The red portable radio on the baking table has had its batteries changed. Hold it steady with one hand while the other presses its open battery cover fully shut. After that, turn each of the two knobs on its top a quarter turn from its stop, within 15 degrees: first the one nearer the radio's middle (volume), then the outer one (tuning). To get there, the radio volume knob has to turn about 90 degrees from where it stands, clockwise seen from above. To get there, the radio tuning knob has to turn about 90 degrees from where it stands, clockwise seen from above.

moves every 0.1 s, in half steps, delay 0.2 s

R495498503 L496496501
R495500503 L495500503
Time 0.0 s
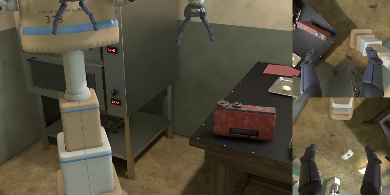C524 R435580584500600500597500526126t500426646i500574647e380507612 L547605621500600500403500474127t500575646i500426647e494516626

R496508501e504514499 L497506504e504522491
R496518501e504524499 L498516502e503538486
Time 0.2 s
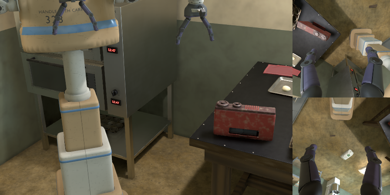C524 R435581584500600500597500526126t500426646i500574647e380507612 L547605621500600500403500474127t500575646i500426647e494516626

R496526501e504532501 L496526501e502546488
R495534503e504540501 L498532502e502552488
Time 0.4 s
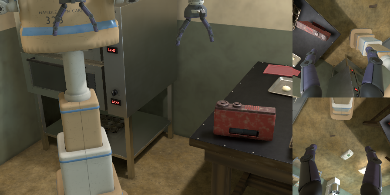C524 R435582584500600500597500526126t500426646i500574647e380508612 L547606622500600500403500474127t500575646i500426647e494518625

R495540503e505544497 L497540504e504558489
R497548504e504546493 L497548504e505562487
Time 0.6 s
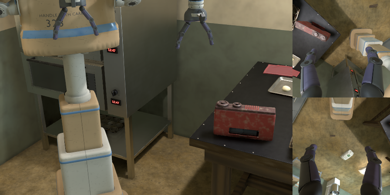C524 R435586584500600500597500526126t500426646i500574647e380511612 L547610621500600500403500474127t500575646i500426647e494523623

R497544504e505544495 L496542501e504556489
R495538503e504542499 L496536501e504550493
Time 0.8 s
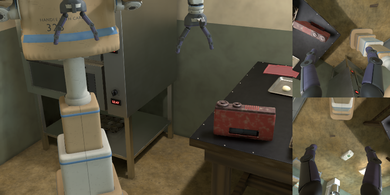C524 R435591584500600500597500526126t500426646i500574647e380515611 L547615622500600500403500474127t500575646i500426647e494529622

R495534503e504542499 L497534504e503548495
R495536503e504542499 L495536503e503548495
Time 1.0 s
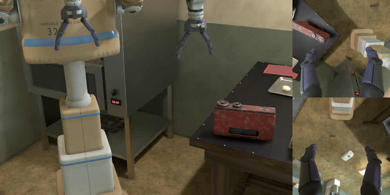C524 R435595584500600500597500526126t500426646i500574647e380520611 L547619621500600500403500474127t500575646i500426647e494535621

R496538501e504544499 L495536503e503548496
R496536501e504544501 L498534502e505548497
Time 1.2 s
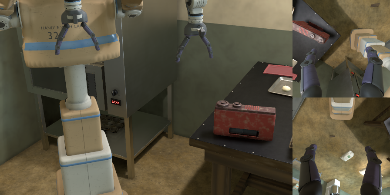C524 R435600584500600500597500526126t500426646i500574647e380524611 L547624622500600500403500474127t500575646i500426647e494541620

R497540504e504544499 L498538502e505552495
R497540504e504544499 L497538504e503550495
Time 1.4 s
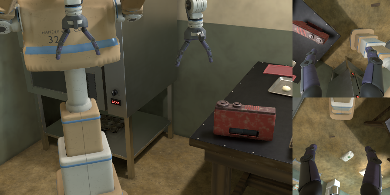C524 R435605584500600500597500526126t500426646i500574647e380529611 L547629622500600500403500474127t500575646i500426647e494546620

R496534501e504542501 L497534504e503546496
R496536501e504544499 L495538503e503548496
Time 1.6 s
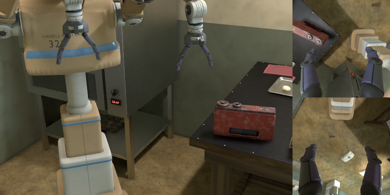C524 R435608584500600500597500526126t500426646i500574647e380533611 L547632621500600500403500474127t500575646i500426647e494551619

R495538503e504544499 L496536501e503548496
R497538504e504544499 L498536502e505548497
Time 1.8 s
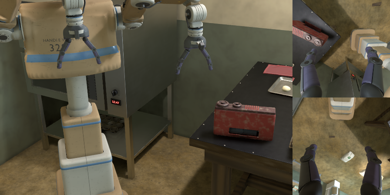C524 R435614584500600500597500526126t500426646i500574647e380538611 L547638622500600500403500474127t500575646i500426647e494556619

R498540502e504544499 L498538502e505550495
R498536502e504542499 L498536502e503548495
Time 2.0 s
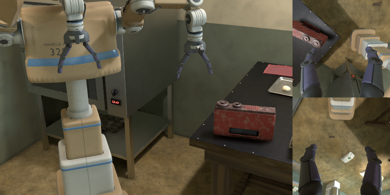C524 R435618584500600500597500526126t500426646i500574647e380542611 L547642621500600500403500474127t500575646i500426647e494562618

R495534503e504540499 L496534501e503546496
R495536503e502542498 L497534504e503546496
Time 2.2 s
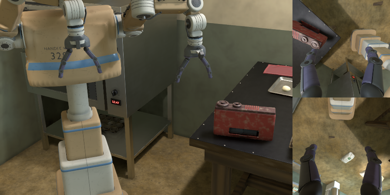C524 R435622584500600500597500526126t500426646i500574647e380547611 L547646622500600500403500474127t500575646i500426647e495567618

R496538501e504542499 L497536504e505544497
R496536501e504542499 L496536501e502542498
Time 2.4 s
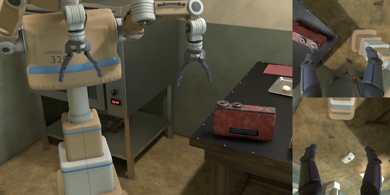C524 R435627584500600500597500526126t500426646i500574647e380551610 L547651621500600500403500474127t500575646i500426647e495572617

R497536504e504544499 L496536501e502542498
R497536504e504542499 L498536502e502540498
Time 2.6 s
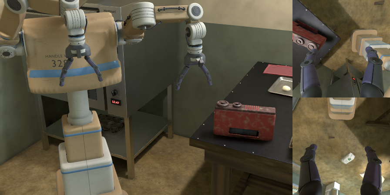C524 R435632584500600500597500526126t500426646i500574647e380555610 L547656622500600500403500474127t500575646i500426647e495577617

R498538502e504542499 L497536504e502540498
R496532501e504540501 L497530504e502538500
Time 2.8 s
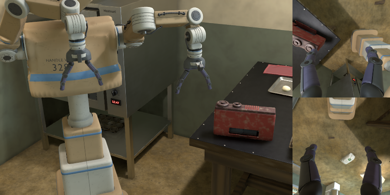C524 R435636584500600500597500526126t500426646i500574647e380560610 L547660621500600500403500474127t500575646i500426647e495581617

R495524503e503538505 L498522502e502532502
R497514504e503526505 L498512502e502520502
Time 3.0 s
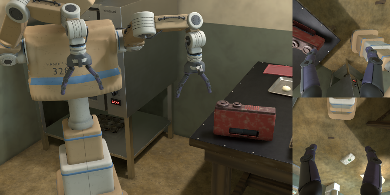C524 R435640584500600500597500526126t500426646i500574647e380564610 L547664622500600500403500474127t500575646i500426647e495586617

Re504512501
hold
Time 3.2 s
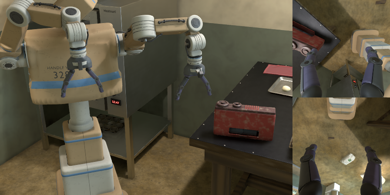C524 R435643584500600500597500526126t500426646i500574647e380568611 L547667621500600500403500474127t500575646i500426647e495589617

R496500501
hold
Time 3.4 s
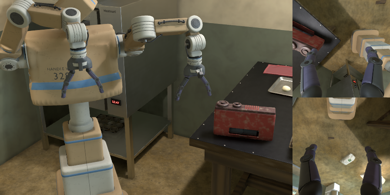C524 R435643584500600500597500526126t500426646i500574647e380569611 L547667622500600500403500474127t500575646i500426647e495590617

hold
Rt500504500i500496500 L515500507500490500500t500496500i500505500e518494510
Rt500505500i500495500 L538500514498480498500t500488500i500512500e536484522
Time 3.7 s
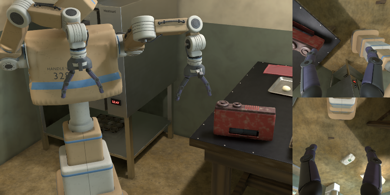C524 R435643584500600500597500526126t500426646i500574647e380569611 L547667622500600500403500474127t500575646i500426647e495590617

Rt500505500 L556502517498472498500t500488500i500512500e553476533
Rt500504500i500496500 L567502520498466498500t500490500i500511500e563472541
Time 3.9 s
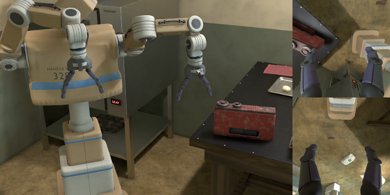C524 R435643584500600500597500526126t500427646i500573647e380569611 L549667622500600500404500471127t500574646i500427647e496589618

Rt500503500i500496500 L572502519496464497500t500493500i500510500e565480544
Rt500503500i500496500 L574502519497462495500t500495500i500504500e567494542
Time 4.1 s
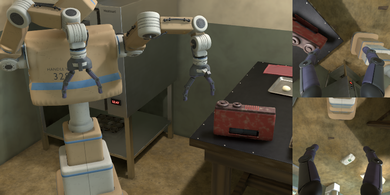C524 R435643584500600500597500526122t500431646i500569647e380569611 L555668624500600500408500461111t500564646i500437647e502586622

Rt500503500i500496500 L569502520499462496500t500495500i500504500
Rt500503500i500496500 L571500520496462497500t500502500i500505500
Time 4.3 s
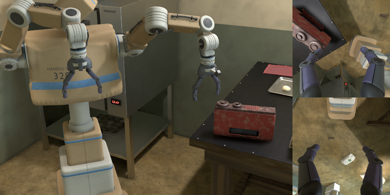C524 R435643584500600500597500526118t500432646i500567647e380569611 L562668625500600499412500452104t500560646i500441647e510584627

Rt500503500i500496500 L573500521496464497500t500491501i500523499
Rt500503500i500496500 L571502520497464495500t500498500i500501500
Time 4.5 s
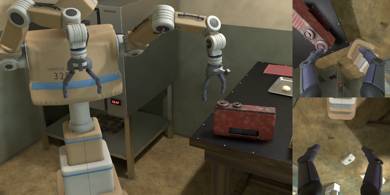C524 R435643584500600500597500526112t500435646i500564647e380569611 L572669627502600499423501437096t500556646i500444647e516584631

Rt500503500i500496500 L571502520497462495500t500491500i500509500
Rt500501500i500496500 L571502520499462496500t500502499i500490500
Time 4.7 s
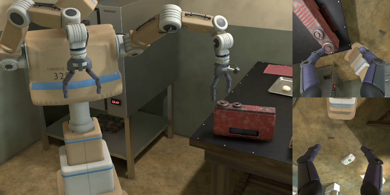C524 R435643584500600500597500526108t500437646i500561647e379569611 L580669629502600498432500426088t500556647i500451647e524585637

Rt500497500i500496500 L573502521499462496500
Ri500496500 L570502518496466497500
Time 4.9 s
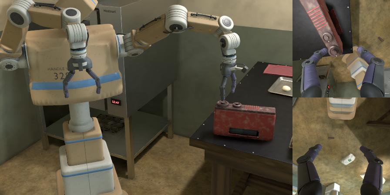C524 R435643584500600500597500526105t500438646i500560647e379569611 L587670631503600497441500420081t500552647i500455647e530587642

Ri500496500 L556500515496472497500
Ri500496500 L538498512499480496500
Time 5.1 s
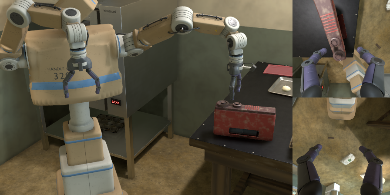C524 R435643584500600500597500526102t500439647i500557647e379569611 L597670634505600498456500410085t500552646i500451647e537591649

Ri500496500 L517496506500490498500
Ri500496500 L502496502500496498500
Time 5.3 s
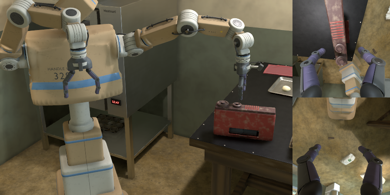C524 R435643584500600500597500526102t500436647i500554647e379569611 L604671635505600497467499406089t500553646i500448647e543596656

Ri500496500
Ri500496500
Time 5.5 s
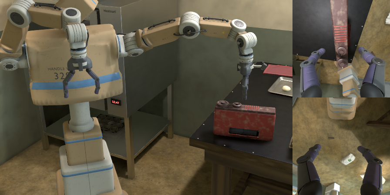C524 R435643584500600500597500526099t500436647i500552647e379569611 L607671636506600498471500404090t500553646i500448647e545598658

Ri500496500
Ri500496500
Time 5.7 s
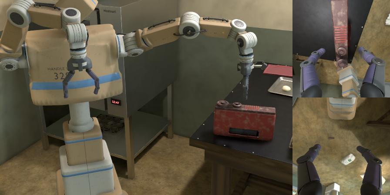C524 R435643584500600500597500526097t500436647i500550647e379569611 L607671636507600498472500404090t500554646i500448647e544598657

R495496503i500496500 L493496503
R493496505i500495500 L489494504
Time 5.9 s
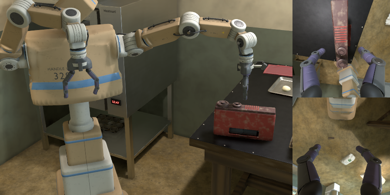C524 R435643584500600500597500526096t500436647i500548647e379569611 L607671636507600498472500404090t500554646i500448647e544598657

Ri500495500
Ri500495500
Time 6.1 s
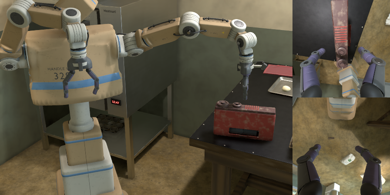C524 R435643584500600500597500526093t500436647i500546647e379569611 L607671636507600498472500404090t500554646i500448647e544598657

Ri500495500
Ri500495500
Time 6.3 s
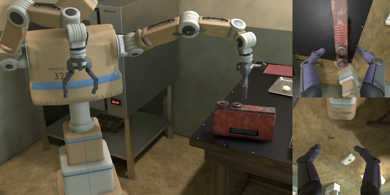C524 R434643584500600500597500526090t500436647i500543647e379569611 L607670636507600498472500404090t500554646i500448647e544597657

Ri500495500
Ri500495500
Ri500495500
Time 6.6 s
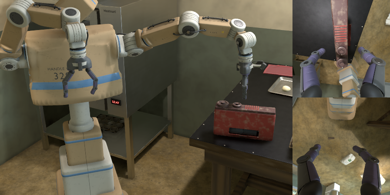C524 R435643584500600500597500526087t500436646i500539647e379569611 L607671636507600498472500404090t500554646i500448647e544597657

Ri500495500
Ri500494500
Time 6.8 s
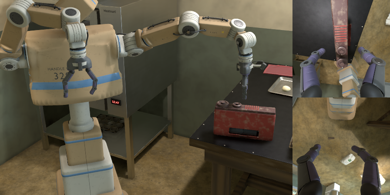C524 R434643584500600500597500526083t500436646i500535647e379569611 L607671636507600498472500404090t500554646i500448647e544597657

Ri500494500
Ri500494500
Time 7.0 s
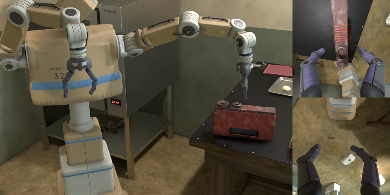C524 R434643584500600500597500526080t500436646i500532647e379569611 L607671636507600498472500404090t500554646i500448647e544597657

Ri500494500
Ri500494500
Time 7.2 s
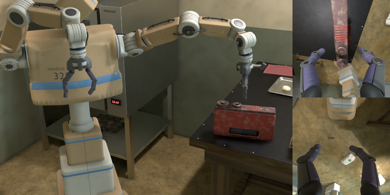C524 R434643584500600500597500526076t500436646i500529647e379569611 L607671636507600498472500404090t500554646i500448647e544597657

Ri500494500
Ri500494500
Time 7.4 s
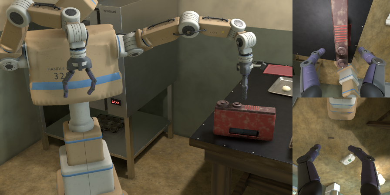C524 R434643584500600500597500526073t500436646i500525647e379569611 L607671636507600498472500404090t500554646i500448647e544597657

Ri500494500
Ri500494500 Lt500495500i500502500
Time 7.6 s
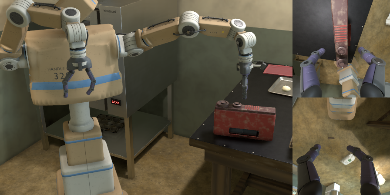C524 R434643584500600500597500526069t500436646i500522647e379569611 L607671636507600498472500404090t500554646i500448647e544597657

Ri500494500 L495510503t500493500i500504500
Ri500494500 L497528504
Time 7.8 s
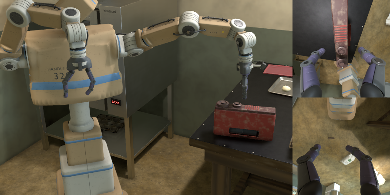C524 R434643584500600500597500526066t500436646i500518647e379569611 L607671636507600498472500404090t500553646i500448647e544597657

Ri500494500 L500548502i500504500
Rt500516500i500491496 L500562502i500504500
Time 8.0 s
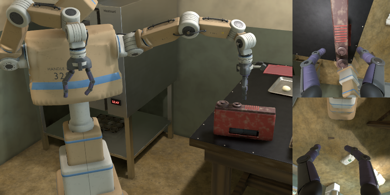C524 R434643584500600500597500526064t500436646i500516647e379569611 L607672636507600498472500404084t500550646i500449647e544597656

Rt500510500i500498500 L497568504i500504500
Rt500512499 L497568504498498500500t500499500i500504500
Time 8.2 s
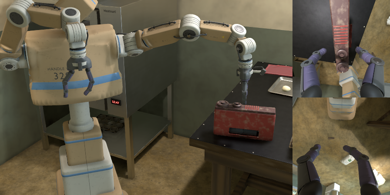C524 R434643584500600500597500526059t500436646i500512647e379569611 L607679636507600498472500404079t500547646i500452647e545600656

Rt500508499 L498566502t500501500i500502500
Rt500508499 L496562501t500492500i500514499
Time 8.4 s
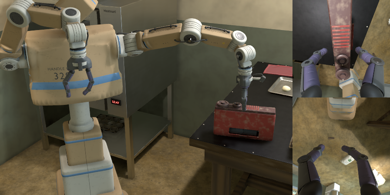C524 R435643584500600500597500526045t500447647i500509646e379569611 L607687636506600498472500404076t500547646i500454647e546605654

Rt500506500 L495552503t500499500i500503500
Rt500506500 L495536503t500499500i500498500
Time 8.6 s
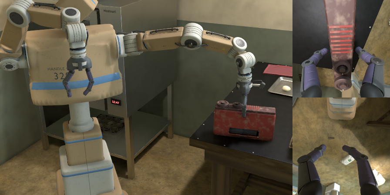C524 R435643584500600500597500526043t500451646i500510647e379569611 L608693636506600498473500404075t500546646i500455647e547609654

Rt500506501 L496524501
Rt500505500 L494514501
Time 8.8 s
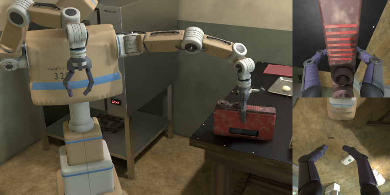C524 R435643584500600500597500526038t500456646i500510647e379569611 L608701636506600498473500404066t500543646i500461647e547614653

Rt500505500 L494506501
Rt500505500 L495500503
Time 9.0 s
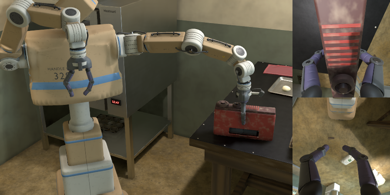C524 R435643584500600500597500526035t500459646i500510647e379569611 L608703636507600498473500404070t500544646i500458647e548616653

Rt500505500 L495496503
Rt500505500 Lt500498500i500502500
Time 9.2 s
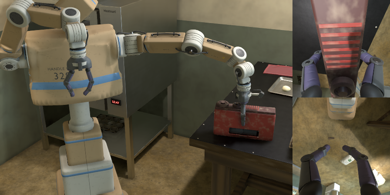C524 R434643584500600500597500526032t500462646i500510647e379569611 L607704636507600498473499404072t500544646i500456647e548617653

Rt500505500 Lt500495500i500505500
Rt500505500
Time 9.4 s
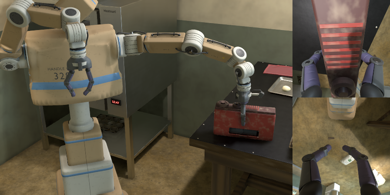C524 R434643584500600500597500526028t500466646i500510647e379569611 L608704636507600497473499404072t500544646i500456647e548617653

Rt500505500 Lt500495500i500505500
Rt500505500 Lt500495500i500505500
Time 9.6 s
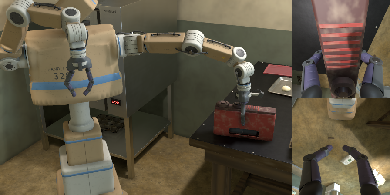C524 R434643584500600500597500526025t500469646i500510647e379569611 L608704636507600497473499404066t500541646i500459647e548617653

Rt500505500 Lt500495500i500505500
Rt500505500 Lt500500499i500505500
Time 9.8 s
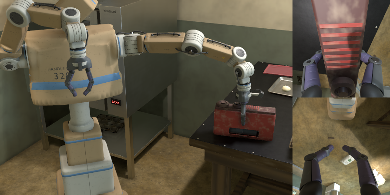C524 R434643584500600500597500526023t500471646i500510647e379569611 L608704636507600497473499404062t500539646i500461647e548617653

Rt500505500 Lt500501500i500505500
Rt500505500 Lt500498500i500502500
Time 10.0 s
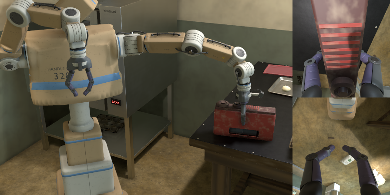C524 R434643584500600500597500526020t500474646i500510647e379569611 L608704636507600497473499404058t500537646i500464647e548617653

Rt500505500 Lt500484497i500520495
Rt500505500 Lt500471492i500536487
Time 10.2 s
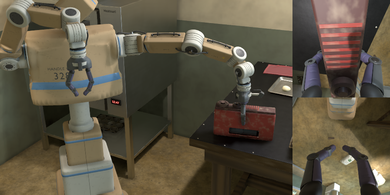C524 R435643584500600500597500526016t500478646i500510647e379569611 L608704636507600498473499404057t500538646i500466647e548617653

Rt500505500 Lt500466488i500544480
Rt500505500
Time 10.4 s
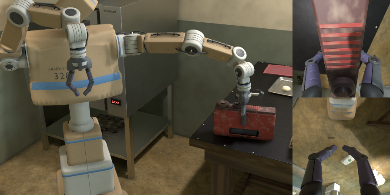C524 R435643584500600500597500526013t500481646i500510647e379569611 L608704636507600497473499404053t500536646i500467646e548617653

Rt500505500 Lt500466488i500545480
Rt500505498i500491496 Le500492502
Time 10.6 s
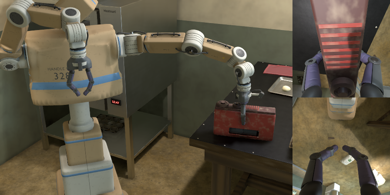C524 R435643584500600500597500526010t500483646i500510647e379569611 L608705636507600497473499404052t500535646i500467646e548617653

Rt500514493i500478488 Le500486500
R497500504500502498500t500501500i500501500 L493492503e500490502
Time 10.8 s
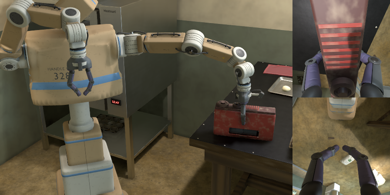C524 R435643584500600500597500526006t500487646i500510647e379569611 L608705636507600498473499404051t500535645i500467646e548617653

R501508504505508497500 L493478503e499484506
R503516507509516494500 L494460501
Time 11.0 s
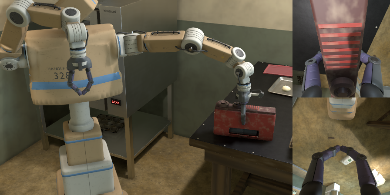C524 R435643584500600500597500526000t500491644i500503643e379568611 L608705636507600497473499404051t500535645i500467646e548614653

R506522509512524490500 L489438496498504500500
R510530510516528489500 L473424494500508500500
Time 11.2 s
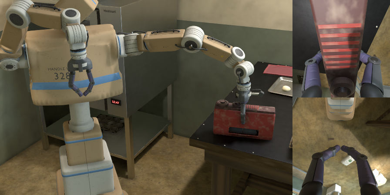C524 R435644585501600502597499524000t500490645i500507645e379569610 L607704637506600498473500404051t500534646i500467646e547612653

R512532513517530487500 L445438487498514502500
R512534513517532487500 L422462482497520504500
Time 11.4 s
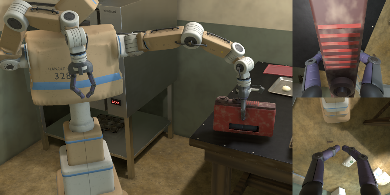C524 R437647586505600507599494512004t500489646i500509646e377571605 L606697636506600497471499404051t500534646i500467646e546608653

R514534513519532487500 L410478480497524505500
R514532513517532487500 L411484478497526505500e462466464
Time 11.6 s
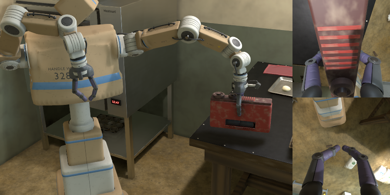C524 R439651587511599513599489500004t500489646i500510646e375575599 L600692634505600495465498406051t500534646i500467646e542600650

R513532515517532487500 L409488478495528505500e460470465
R514532513517530487500 L408488480495526505500e460474467
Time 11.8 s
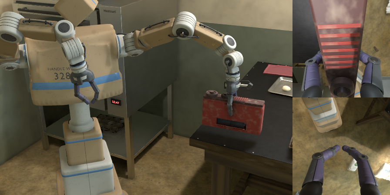C524 R441654588516597517598486490004t500489646i500510646e373579593 L593691632504600494459497409051t500534646i500467646e537595645

R514534513517530487500 L406488479496526507500e459478469
R514532513517530487500 L409486478496526507500e460480474
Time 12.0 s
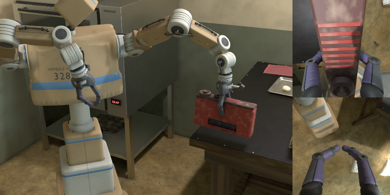C524 R443658589522595521596483477004t500489646i500510646e370584588 L583691629501600492450494414051t500534646i500467646e532591641

R513532515519532487500 L409486478497526505500e458482475
R514532513519532487500 L411486478495526505500e458484477
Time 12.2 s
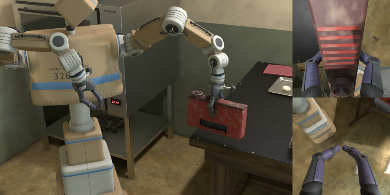C524 R445663591531592524590480462004t500489646i500510646e367589584 L571691626498600491440491421051t500534646i500467646e526588637

R514532513517530487500 L413488478495526507500e460488478
R513532515517530487500 L413488478496526507500e459488480
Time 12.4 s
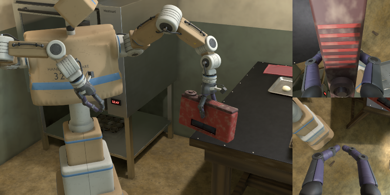C524 R448667592538588527584479449004t500489646i500510646e365595580 L561690624495599490432489427051t500534646i500467646e520585633

R513534515517532487500 L411488478497524505500e456488483
R514534513517532487500 L409486478495526505500e452488484
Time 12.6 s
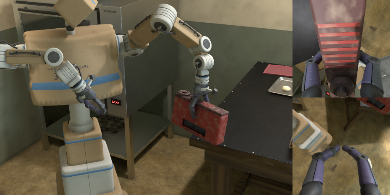C524 R450670594545585528576479439004t500489646i500510646e362601576 L551690621492599488425486435051t500534646i500467646e515583631

R512532513517530487500 L411486478495526505500e454490487
R513534515517530487500 L411488478496526507500
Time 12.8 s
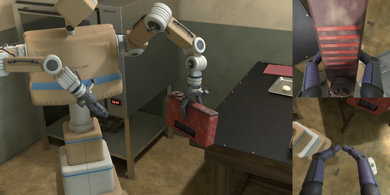C524 R452674595553581527567480428004t500489646i500510646e360607574 L541690618489599488420484442051t500534646i500466646e509582628

R515534515517532487500 L411488478496526507500e442506474
R514532513517532487500 L413486478495524505500e441510478
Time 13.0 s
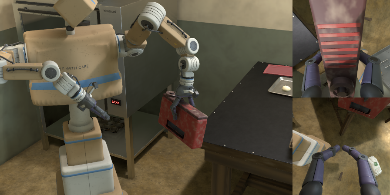C524 R453677596558577526560482422004t500489646i500510646e358613572 L534689616487598487416482449051t500534646i500466646e503580627

R514532513517530487500 L411488478495524505500e443502489
R515532515517530487500e491578502 L411488478495526507500e448498494
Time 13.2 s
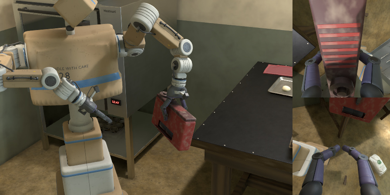C524 R456681597564573524549485414004t500489646i500510646e356620571 L524689613483598488411480458051t500534646i500466646e496581624

R515532517516532489500e492596511 L410486480496526507500e449498498
R513532515515530489500e491596516 L416486479497524505500e456492505
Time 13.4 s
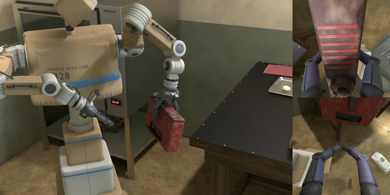C524 R458686599572567520535490407004t500489646i500510646e355627571 L512688610480597488408477470051t500534646i500466647e489581622

R512528513512526490500e491576516 L428488481497520505500t500469489i500547479e475486511
R506516509510518492500 L451490488497514504500e493486513
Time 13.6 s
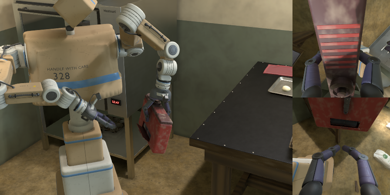C524 R460688600575564516526494404004t500489646i500510646e354637572 L505688608477597489406475476051t500534646i500466647e482580622

R503506507 L476490495498508502500e502490511
Le507496504
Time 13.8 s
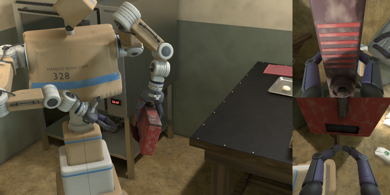C524 R462692601579560511515499401004t500489646i500510646e354646574 L495688606474596490405473486051t500534646i500466647e478579623

L500490502
hold
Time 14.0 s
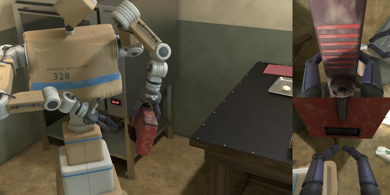C524 R462693601580559510513500401004t500489646i500510646e353649575 L493688605474596490404473488051t500534646i500466647e477578624

hold
R498498502
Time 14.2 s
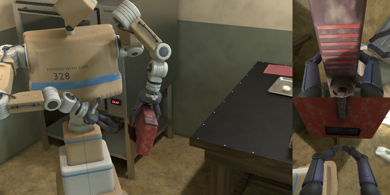C524 R462693601580559510513500401004t500489646i500510646e353649575 L493688605474596490404473488051t500534646i500466647e478578624

hold
L500492502500500502500
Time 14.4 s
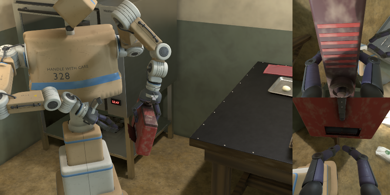C524 R462693601580559510513500401004t500489646i500510646e353649575 L493688605474596490405473488051t500534646i500466647e478578624

hold
L500490502
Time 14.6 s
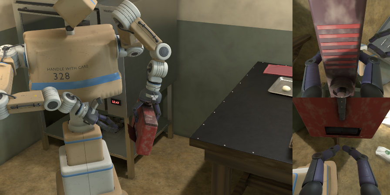C524 R462693601580559510513500401004t500489646i500510646e353649575 L493688605474596490405473488051t500534646i500466647e478578624

hold
hold
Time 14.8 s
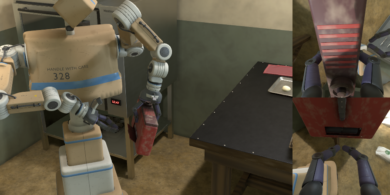C524 R462693601580559510513500401004t500489646i500510646e353649575 L493688605473596490405472488051t500534646i500466647e478578624

R507506504e509518508
R520518504e517538518
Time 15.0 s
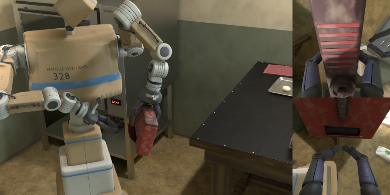C524 R462693601580559510513500401004t500489646i500510646e353649575 L494688605473596490405472488051t500534646i500466647e478578624

R531526506e524550525
R535530507e529546526
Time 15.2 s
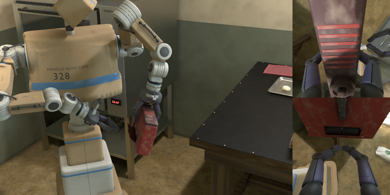C524 R463694601580559510513500401004t500489646i500510646e354650575 L493688605473596490405472488051t500534646i500466647e478578624

R535518507e532534525
R531500506e531522520
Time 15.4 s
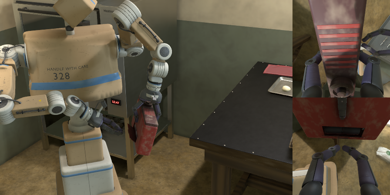C524 R468698602580559511513500401004t500489646i500510646e357655578 L493688605473596490405472488051t500534646i500466647e478578624

R525490505e527516518
R522484504e524512515
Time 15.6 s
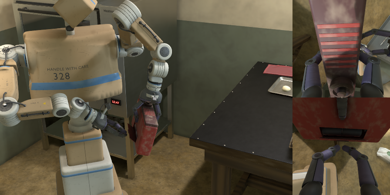C524 R472700602580559511513500401004t500489646i500510646e360659581 L494687605473596490405472488051t500534646i500466647e478578624

R519480506e524506513
R519482506500502500500e524504511
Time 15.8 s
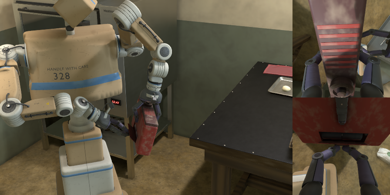C524 R475699603580559510513500401004t500489646i500510646e363661583 L494688605473596490405472488051t500534646i500466647e478578624

R518486504e521502508
R514492503e516504509
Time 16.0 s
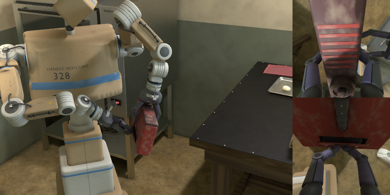C524 R477697603580559510513500401004t500489646i500510646e366662584 L494688605473596490405472488051t500534646i500466647e478578624

R513494505
R513494505
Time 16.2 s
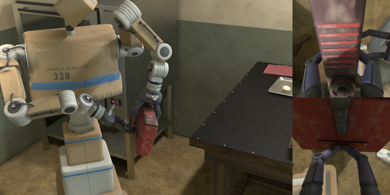C524 R479696603580559510512500401004t500489646i500510646e368663585 L494688605473596490405472488051t500534646i500466647e478578624

R515494505t500500501
R517492506
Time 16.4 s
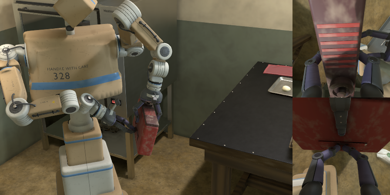C524 R480696603580559510512500401004t500490645i500510646e370663586 L494687605474596490404473488051t500532646i500465646e478577624

R515492505i500501501 Lt500473490
R513492505
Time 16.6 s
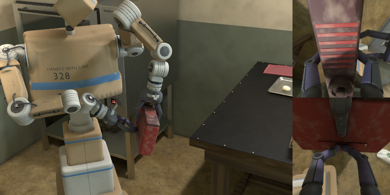C524 R481696603580559510512500401003t500490645i500510646e371663587 L495687605475596490404473488051t500531645i500463646e478577624

Rt500498501
hold
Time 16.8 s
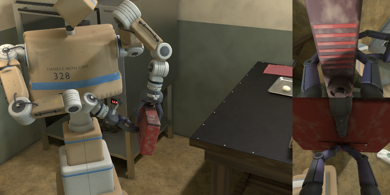C524 R483696604580560510512500401002t500491646i500510646e372662587 L495687605475596490404474488052t500529645i500461646e478577624

hold
R494492501 L513494509499492504500
R478492500t500491501i500508501 L542494517502484502500
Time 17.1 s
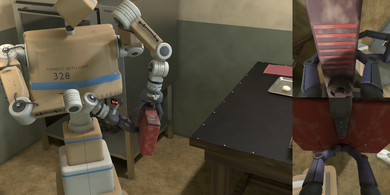C524 R483696604580560510512500401002t500491645i500509646e373662587 L495687605475596490404474488052t500529645i500461646e478577624

R460496498t500479500i500520500 L574496525505476497500i500552476
R446494495t500473500i500527500 L592494529505472495500i500550478e556516495
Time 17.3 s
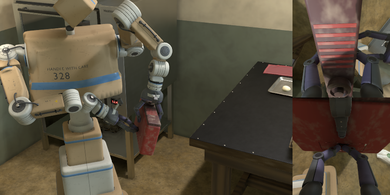C524 R482695604580559510512500401003t500490646i500510647e372662587 L496687606475596489405473486051t500531645i500463647e479577624

R436486493 L600494532505470495500e560518496
R428478492 L600494532505470495500e564512505
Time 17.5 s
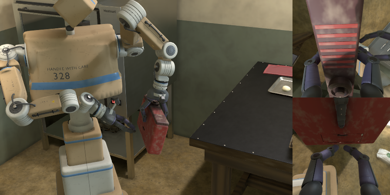C524 R479695603580559510512500401019t500481647i500517647e369663586 L504688608476597489406474477051t500532645i500464647e485578624

R426474491 L598492530504470493500e567510511
R430476494 L596494530505472493500e562510515
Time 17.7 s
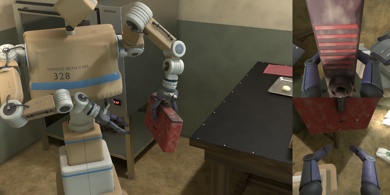C524 R472694602580559509512500401052t500464647i500533647e362664584 L515688611479597488409476466051t500532645i500464647e491580623

R442480494 L598494530505470493500e564512519
R460486496t500501500 L596494530505470493500e563514521
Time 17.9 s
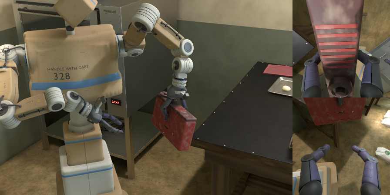C524 R464692601580559509512500401060t500461646i500537647e356663582 L527689614483598487413479456051t500532645i500464647e499581624

R478490500 L596494530504470493500e559514522
L596494530504470493500e558516526
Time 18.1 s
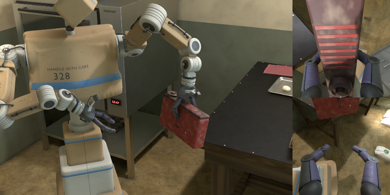C524 R459690601580559509512500401060t500461646i500538647e350663581 L535689617485598488417481448051t500532645i500464647e506582626

L598492530505470493500e559518530
L595492527505472493500e557520532
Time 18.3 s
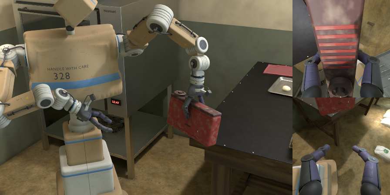C524 R455689600580559509512500401060t500461646i500538647e348662580 L549690620490599488425484436051t500532645i500464647e513584629

L598492530506472491500e558524534
L596494530504470491500e558528538
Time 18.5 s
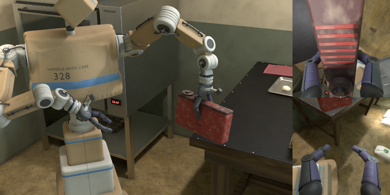C524 R455689600580559510512500401060t500462646i500538647e348662580 L560690623493599489432487428051t500532645i500465647e520586632

L596492528504470493500e557532542
L595492527504470493500e558538546
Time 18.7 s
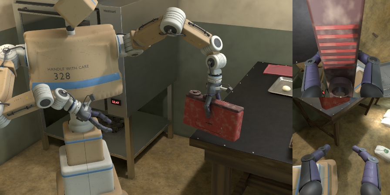C524 R455689600580559510512500401060t500462646i500538647e347662580 L569690626495599491438490422051t500532645i500465647e526589636

L598492528504470493500e555546550
L593496527504472493500e555556552
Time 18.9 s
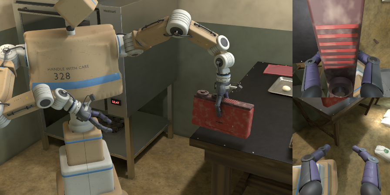C524 R455689600580559510512500401060t500462646i500538647e347662580 L580691629499600492447493415051t500532645i500465647e532592641

L575510521504478493500e548564546
L554526515503484495500e536568534
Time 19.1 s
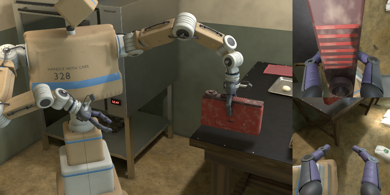C524 R455689600580559510512500401060t500462646i500538647e347662580 L594691633502600495460496408051t500532646i500465647e539597646

L529534508501490496500e523556519
L508534502e513542507
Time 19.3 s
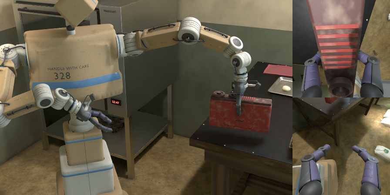C524 R455689600580559510512500401060t500462646i500538647e347662580 L603694635504600497468498405051t500533646i500465647e544604651

L494522499e506530499
L492510500e504522499
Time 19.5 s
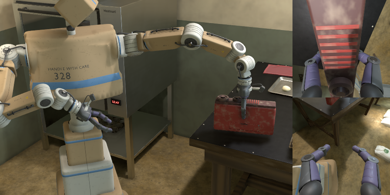C524 R455689600580559510512500401060t500462646i500538647e347662580 L608699636505600498473500404051t500533646i500465647e547610654

L494504501e504514501
R498498502 L496506501t500477493i500539485e504508501
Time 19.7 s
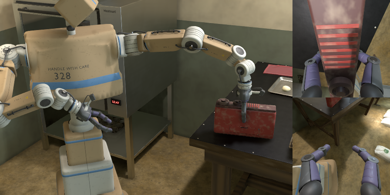C524 R455689600580559510512500401060t500462646i500538647e347662580 L608703636506600498473500404051t500533646i500465647e548613654

Lt500492499i500514498e502506500
Lt500501500i500499500
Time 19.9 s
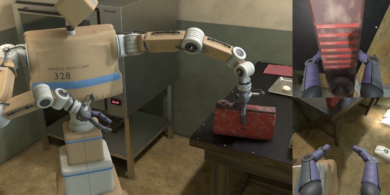C524 R455689600580559510512500401060t500462646i500538647e347662580 L608704636506600498473499404051t500533646i500465647e548614654

Lt500503500i500497500
Lt500504500i500495500
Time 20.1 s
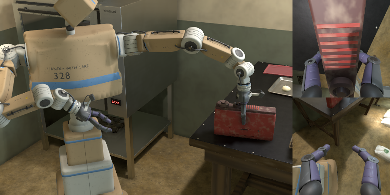C524 R455689600580559510512500401060t500462646i500538647e347662580 L608705636507600498473500404052t500533646i500465646e548614654

L495498503t500509500i500492500
Li500494500
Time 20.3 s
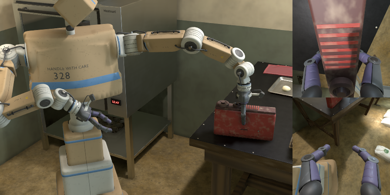C524 R455689600580559510512500401060t500462646i500538647e347662580 L608705636506600498473499404056t500535646i500463647e548614654

L495496503500500498500t500505500i500497500
L496492501t500501500
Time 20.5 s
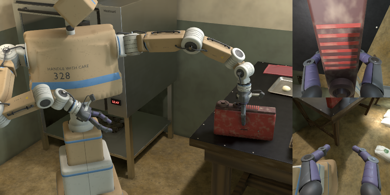C524 R455689600580559510512500401060t500462646i500538647e347662580 L608705636506600498473499404063t500539646i500460647e548614654

L494476501500494500500
L491456502498486500500
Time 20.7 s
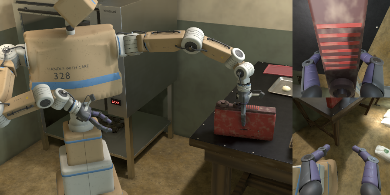C524 R455689600580559510512500401060t500462646i500538647e347662580 L608705636507600498473500404071t500544646i500457647e548614654

L489436504498480500500
L489426504500476502500t500495500i500505500
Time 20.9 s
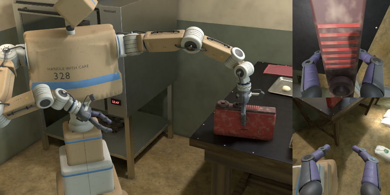C524 R455689600580559510512500401060t500462646i500538647e347662580 L608703636507600498474500403071t500544646i500457647e547613654

L487430504500470502500
L487442505500468502500t500495500i500505500
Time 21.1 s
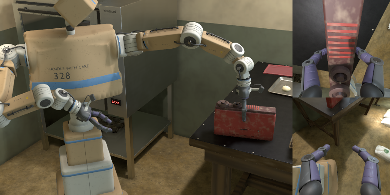C524 R455689600580559510512500401060t500462646i500538647e347662580 L607697636507600497482499402071t500544646i500457647e546607653

L485458505499466504500t500495500i500505500
L485474505499466504500i500505500
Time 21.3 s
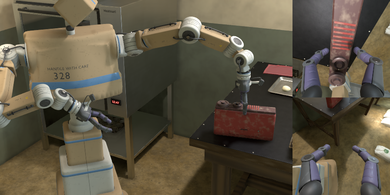C524 R455689600580559510512500401060t500462646i500538647e347662580 L606689636507600498493498400064t500540646i500460647e544601654

L485482505501466504500t500487498i500520496
L485484505501464504500t500495500i500508499
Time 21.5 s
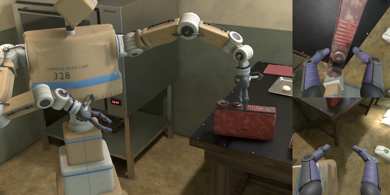C524 R455689600580559510512500401060t500462646i500538647e347662580 L605685637506600498506498400059t500538646i500462647e543597655

L485484505499464504500t500502500i500497500
L483486505499466504500t500506501i500491502
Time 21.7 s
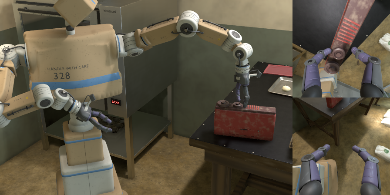C524 R455689600580559510512500401060t500462646i500538647e348662580 L604683637505600498516498401054t500535646i500465647e542595655

L483488505501464504500
L485488505502466502500
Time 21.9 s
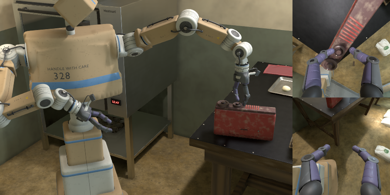C524 R455689600580559510512500401060t500462646i500538647e347662580 L603682638503600499529498404039t500530645i500474645e542594656

L487488505500472502500
L491490504500480502500
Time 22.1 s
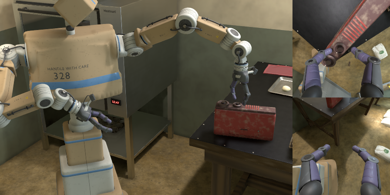C524 R455689600580559510512500401060t500462646i500538647e347662580 L601681638502600499545499411052t500534646i500467647e541592656

L493494503
hold
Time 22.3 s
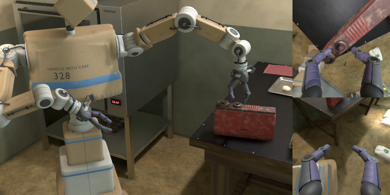C524 R455689600580559510512500401060t500462646i500538647e347662580 L600680638501600500553499415052t500535646i500466647e541591656

L498496502500500500500
hold
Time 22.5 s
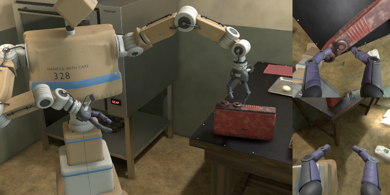C524 R455689600580559510512500401060t500462646i500538647e347662580 L599680639500600500558500419053t500535646i500466647e541591657

hold
L497504504
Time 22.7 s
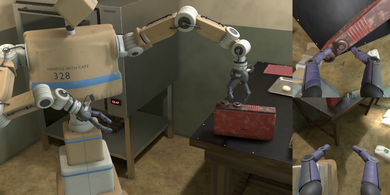C524 R455689600580559510512500401060t500462646i500538647e347662580 L599680638500600500559500419053t500535646i500466647e541591657

L497510504
L499516504
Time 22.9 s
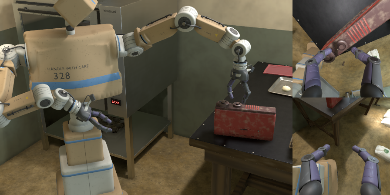C524 R455689600580559510512500401060t500462646i500538647e347662580 L599680639500600500559500419053t500535646i500466647e541591657

L497520504
L498516502
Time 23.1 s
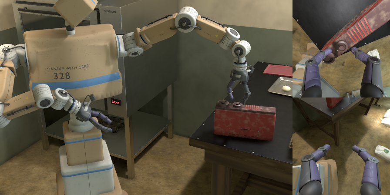C524 R455689600580559510512500401060t500462646i500538647e347662580 L599681639500600500559500419053t500535646i500466647e541591657

L498508502
L496502501
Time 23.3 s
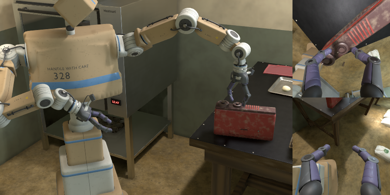C524 R455689600580559510512500401060t500462646i500538647e347662580 L600684639500600500559500419053t500535646i500466647e542593656

hold
hold
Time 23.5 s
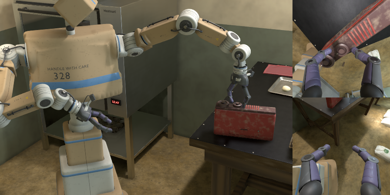C524 R455689600580559510512500401060t500462646i500538647e347662580 L600685639500600500559500419053t500535646i500466647e542594656

Lt500495500i500505500
hold
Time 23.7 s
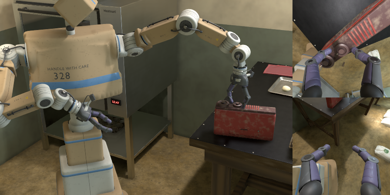C524 R455689600580559510512500401060t500462646i500538647e347662580 L600686639500600500559500419053t500535646i500466647e542594656

Lt500495500i500505500
Lt500495500i500505500
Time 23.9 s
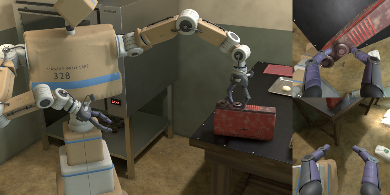C524 R455689600580559510512500401060t500462646i500538647e347662580 L600686639500600500559500419048t500532646i500468647e542594656

Lt500495500i500506500
Lt500495500i500506500
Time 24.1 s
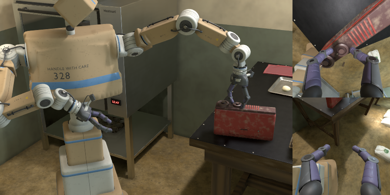C524 R455689600580559510512500401060t500462646i500538647e347662580 L600686639500600500559500419044t500530646i500470647e542594656

Lt500501500i500502500
Lt500489496i500517494
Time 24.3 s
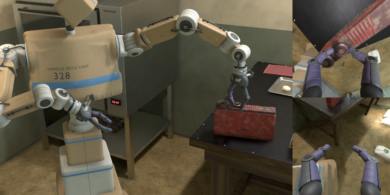C524 R455689600580559510512500401060t500462646i500538647e347662580 L600686639500600500559500419038t500527646i500474647e542594656

Lt500477491i500533485
Lt500468485i500543476
L497494504500504500500t500469486i500542477
L497494504500526500500
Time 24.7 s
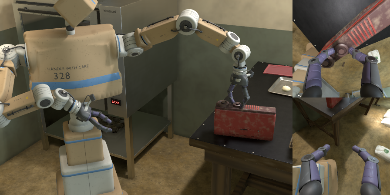C524 R455689600580559510512500401060t500462646i500538647e347662580 L600686639500600500559500419035t500526645i500476646e542594656

L497494504500552500500t500470487
L496494501500578498500
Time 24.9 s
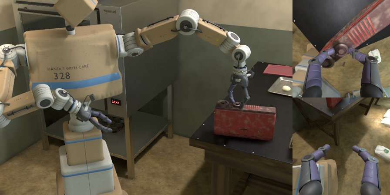C524 R455689600580559510512500401060t500462646i500538647e347662580 L600686639500600500555500417033t500525645i500476646e542594656

L496494501500596498500
L497494504500604500500
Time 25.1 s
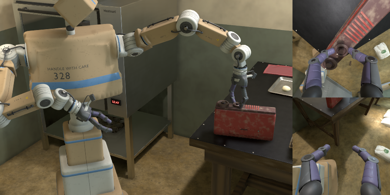C524 R455689600580559510512500401060t500462646i500538647e347662580 L600686639500600500534500406033t500525645i500476646e542595656

L497494504500604500500
L495494503500596500500
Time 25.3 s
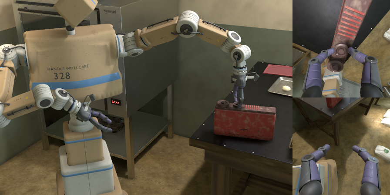C524 R455689600580559510512500401060t500462646i500538647e347662580 L600686639500600500496500400033t500525645i500476646e542596654

L496494501500590500500
L496494501500572500500
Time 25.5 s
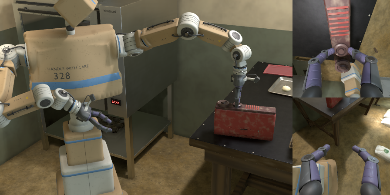C524 R455689600580559510512500401060t500462646i500538647e347662580 L600686639500600500459500409033t500525645i500476646e542598653

L496494501500552500500
L496494501500534500500
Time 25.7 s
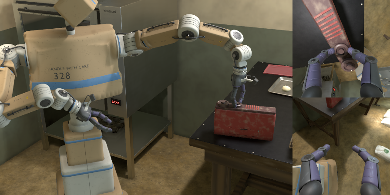C524 R455689600580559510512500401060t500462646i500538647e347662580 L600686639500600500437500422033t500525645i500475646e543600652

L496494501500516500500t500477491i500534485
Lt500492498i500512497
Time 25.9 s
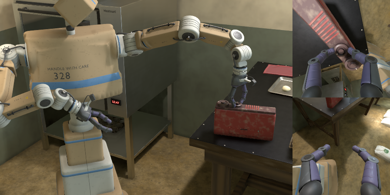C524 R455689600580559510512500401060t500462646i500538647e347662580 L600686639500600500420500439033t500525645i500475646e543601652

Lt500501500i500499500
Lt500503500i500497500
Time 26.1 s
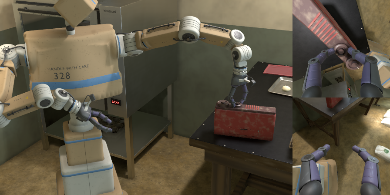C524 R455689600580559510512500401060t500462646i500538647e347662580 L600686639500600500418500442033t500525645i500475646e544601652

Lt500504500i500496500
L497496504500502500500
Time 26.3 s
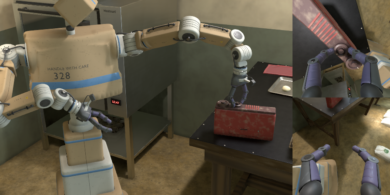C524 R455689600580559510512500401060t500462646i500538647e347662580 L600685639500600500418500442037t500527645i500473647e544601652

hold
L495498503t500501500i500498500
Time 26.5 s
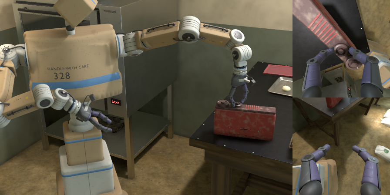C524 R455689600580559510512500401060t500462646i500538647e347662580 L600685639500600500418500443041t500529645i500471647e544601652

L496496501498498500500t500504501i500496500
L496486501500492500500
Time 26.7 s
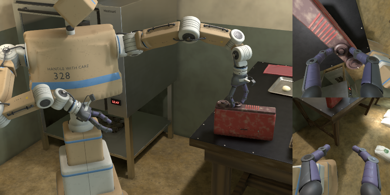C524 R455689600580559510512500401060t500462646i500538647e347662580 L600685639500600500418500443043t500530645i500470647e544602652

L495476503500486500500t500506500i500494500
L491474502500476498500t500509500i500491500
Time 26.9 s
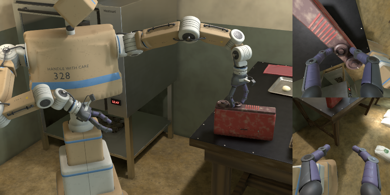C524 R455689600580559510512500401060t500462646i500538647e347662580 L600685639500600500419500442047t500532646i500468647e544601652

L487476505500468498500
L482482507500464500500i500495500
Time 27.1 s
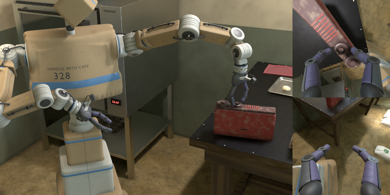C524 R455689600580559510512500401060t500462646i500538647e347662580 L600683639500600500423500437054t500535646i500465647e543600653

L480490506500464500500
L480494506500464500500e487478495
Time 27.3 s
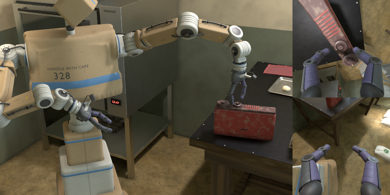C524 R455689600580559510512500401060t500462646i500538647e347662580 L598680639501600500432500427064t500541646i500460647e542597652

L478496506500464500500
L478496506500464500500
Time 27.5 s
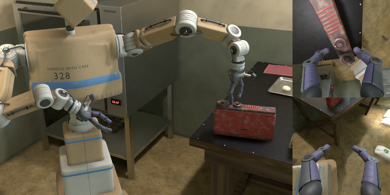C524 R455689600580559510512500401060t500462646i500538647e347662580 L597680640500600500443500418066t500541646i500459647e540595651

L478496508500464500500
L478494506500462500500
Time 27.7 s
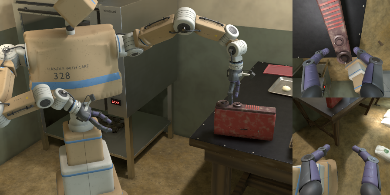C524 R455689600580559510512500401060t500462646i500538647e347662580 L595680640500600500454500411066t500541646i500459647e538592650

L480494506500462500500
L480496506500464500500
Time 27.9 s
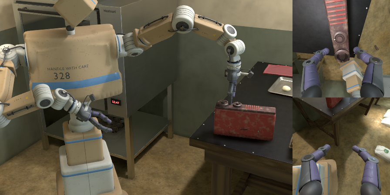C524 R455689600580559510512500401060t500462646i500538647e347662580 L593680641500600500467500405066t500541646i500459647e537590650

L480496506500466500500
L478496506500464500500
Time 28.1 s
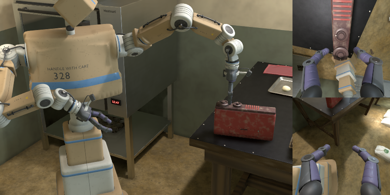C524 R455689600580559510512500401060t500462646i500538647e348662580 L591680641500600500482500402066t500541646i500459647e535588649

L478496506500464500500
L480494508500462500500
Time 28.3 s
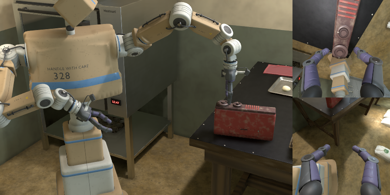C524 R455689600580559510512500401060t500462646i500538647e348662580 L589680642500600499495500400066t500541646i500459647e534586649

L480494506500466500500
L485496505500472500500
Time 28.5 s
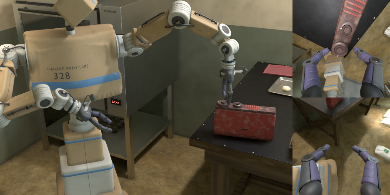C524 R455689600580559510512500401060t500462646i500538647e348662580 L587680642500600499509499400066t500541646i500459647e533584649

L489496504500480500500
L491496504502488500500
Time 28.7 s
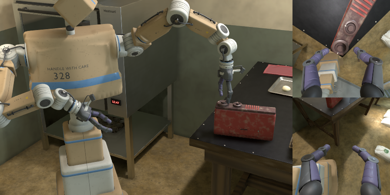C524 R455689600580559510512500401060t500462646i500538647e348662580 L585679643500600499522499402066t500541646i500459647e531582649

hold
L498496502500500500500
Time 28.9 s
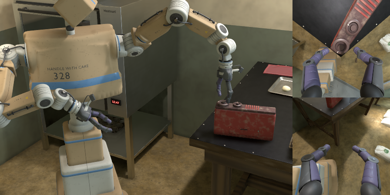C524 R455689600580559510512500401060t500462646i500538647e348662580 L584679643500600500529499404066t500541646i500459647e531582649

hold
L498498502
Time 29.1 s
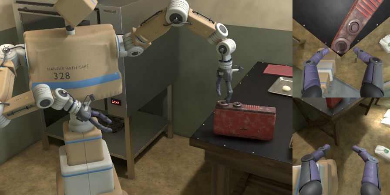C524 R455689600580559510512500401060t500462646i500538647e348662580 L584679643500600500529500404066t500541646i500459647e530582649

L497504504
L497512504
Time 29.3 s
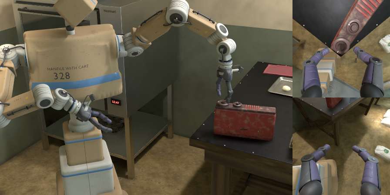C524 R455689600580559510512500401060t500462646i500538647e348662580 L584679643500600500529500404066t500541646i500459647e531582649

L497518504
L497520504500502500500
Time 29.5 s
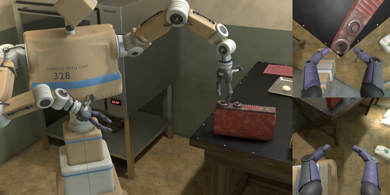C524 R455689600580559510512500401060t500462646i500538647e348662580 L584681644500600500529500404066t500541646i500459647e531582649

L495516503
L496510501
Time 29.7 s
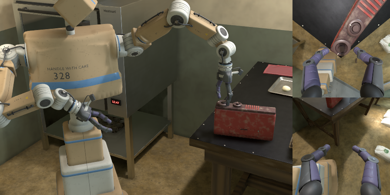C524 R455689600580559510512500401060t500462646i500538647e348662580 L584683644500600500529500404066t500541646i500459647e532583648

hold
L498498502
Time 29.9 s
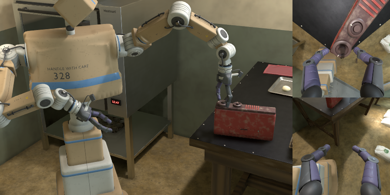C524 R455689600580559510512500401060t500462646i500538647e348662580 L584685644500600500528500404066t500541646i500459647e532585648

Lt500495500i500505500
hold
Lt500495500i500505500
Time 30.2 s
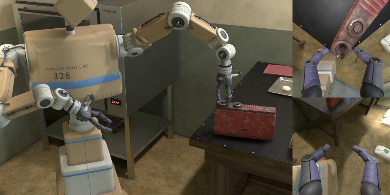C524 R455689600580559510512500401060t500462646i500538647e348662580 L584686644500600500528500404066t500541646i500459647e533585648

Lt500495500i500505500
Lt500495500i500505500
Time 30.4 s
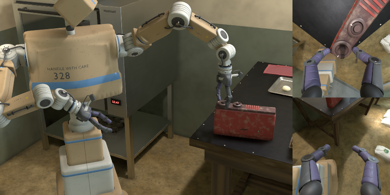C524 R455689600580559510512500401060t500462646i500538647e348662580 L584686644500600500528500404059t500538646i500462647e533585648

Lt500499500i500505500
Lt500501500i500505500
Lt500493499i500508499
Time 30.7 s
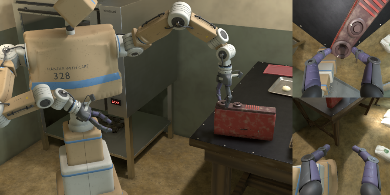C524 R455689600580559510512500401060t500462646i500538647e348662580 L584686644500600500528500404053t500535646i500466647e533585648

Lt500480495i500525493
Lt500468489i500539483
L498496502500504500500t500466487i500544479
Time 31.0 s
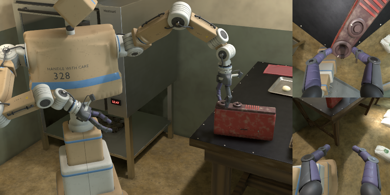C524 R455689600580559510512500401060t500462646i500538647e348662580 L584686644500600500528500404051t500535646i500468647e533585648

L497496504500526500500t500466487i500545479
L497496504500552500500e501506494
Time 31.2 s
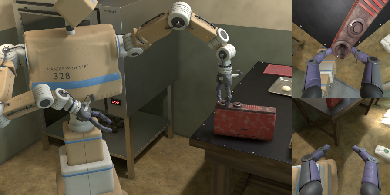C524 R455689600580559510512500401060t500462646i500538647e348662580 L584686644500600500528500404047t500533646i500469646e533585648

L498496502500578500500
L496496501498594500500t500467488
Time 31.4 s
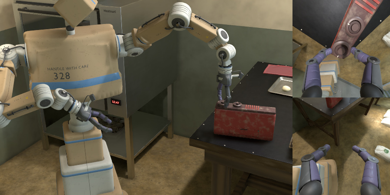C524 R455689600580559510512500401060t500462646i500538647e348662580 L584686644500600500514500401047t500532646i500469646e533586647

L496496501498604500500
L496496501500606500500
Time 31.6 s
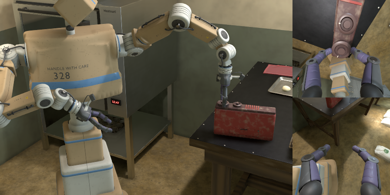C524 R455689600580559510512500401060t500462646i500538647e348662580 L584686644500600500483500401047t500532645i500469646e533586646

L496494501500598500500
L496496501500588500500e502516490
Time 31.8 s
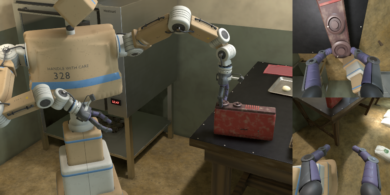C524 R455689600580559510512500401060t500462646i500538647e348662580 L584686644500600500446500416047t500532646i500469646e532588644

L496496501500572500500
L495494503500556500500
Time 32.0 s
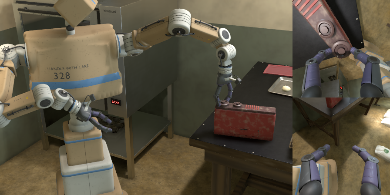C524 R455689600580559510512500401060t500462646i500538647e347662580 L584686644500600500420500440047t500532646i500469646e532591641

L496496501500534500500
L498496502500516500500t500475492i500536486
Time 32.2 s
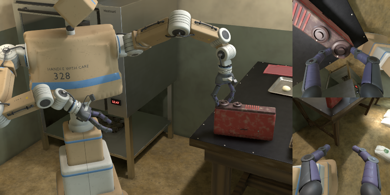C524 R455689600580559510512500401060t500462646i500538647e347662580 L584686644500600500410500457047t500532646i500469646e532592640

L498494502498506500500t500491498i500513497
Lt500501500i500499500
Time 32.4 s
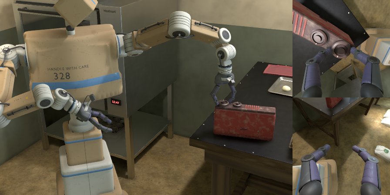C524 R455689600580559510512500401060t500462646i500538647e347662580 L584686644500600500404501472047t500532646i500469646e532593639

L498496502500500500500t500503500i500497500
Lt500505500i500496500
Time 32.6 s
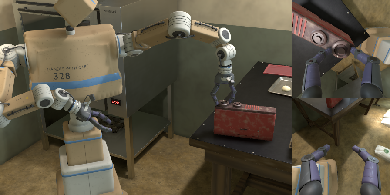C524 R455689600580559510512500401060t500462646i500538647e347662580 L584686644500600500404500473049t500532646i500468647e532593639

Lt500505500i500495500
hold
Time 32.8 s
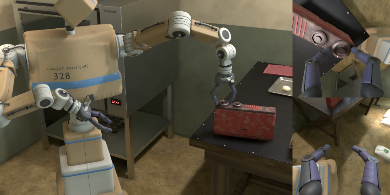C524 R455689600580559510512500401060t500462646i500538647e348662580 L584686644500600500404500473053t500535646i500466647e532593639

Lt500501500i500498500
L495492503t500505500i500494500
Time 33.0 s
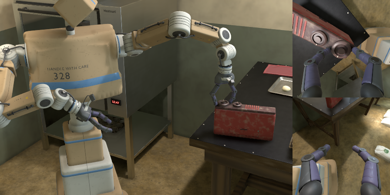C524 R455689600580559510512500401060t500462646i500538647e348662580 L584686644500600500404500473057t500537646i500464647e532593639

L495476503t500507500i500492500
L498458502i500493500
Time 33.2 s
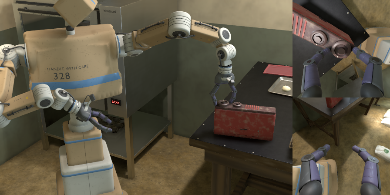C524 R455689600580559510512500401060t500462646i500538647e348662580 L584686644500600500404500473061t500539646i500462647e532593639

L498440502
L495430503
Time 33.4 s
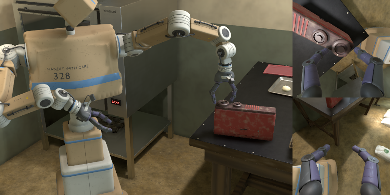C524 R455689600580559510512500401060t500462646i500538647e348662580 L584683644500600500404500473071t500544646i500457647e532592640

L496438501
L498454502
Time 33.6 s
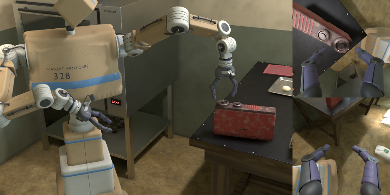C524 R455689600580559510512500401060t500462646i500538647e348662580 L584676644500600500404500473075t500545646i500455647e530588641

L498474502
hold
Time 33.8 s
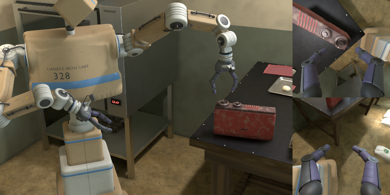C524 R455689600580559510512500401060t500462646i500538647e348662580 L584670644501600500404500473075t500546646i500455647e529585643

hold
hold
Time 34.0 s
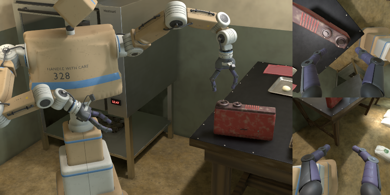C524 R455689600580559510512500401060t500462646i500538647e348662580 L584668644500600500404500473075t500546646i500455647e528584644

hold
hold
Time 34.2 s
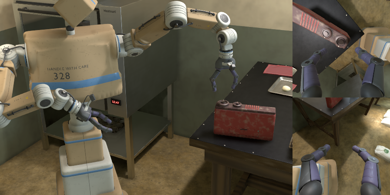C524 R455689600580559510512500401060t500462646i500538647e348662580 L584668644500600500404500473075t500546646i500455647e528583644

hold
hold
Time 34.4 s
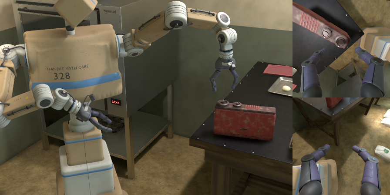C524 R455689600580559510512500401060t500462646i500538647e348662580 L584668644500600500404500473075t500546646i500455647e528584644

hold
hold
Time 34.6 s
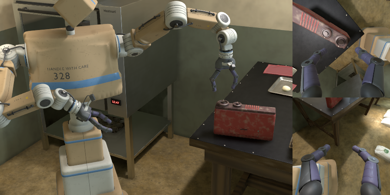C524 R455689600580559510512500401060t500462646i500538647e348662580 L584668644500600500404500473075t500546646i500455647e528584644

hold
hold
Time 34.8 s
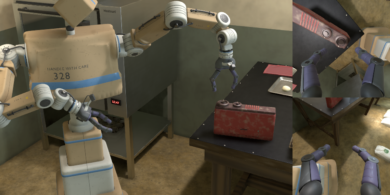C524 R455689600580559510512500401060t500462646i500538647e348662580 L584668644500600500404500473075t500546646i500455647e528584644

done
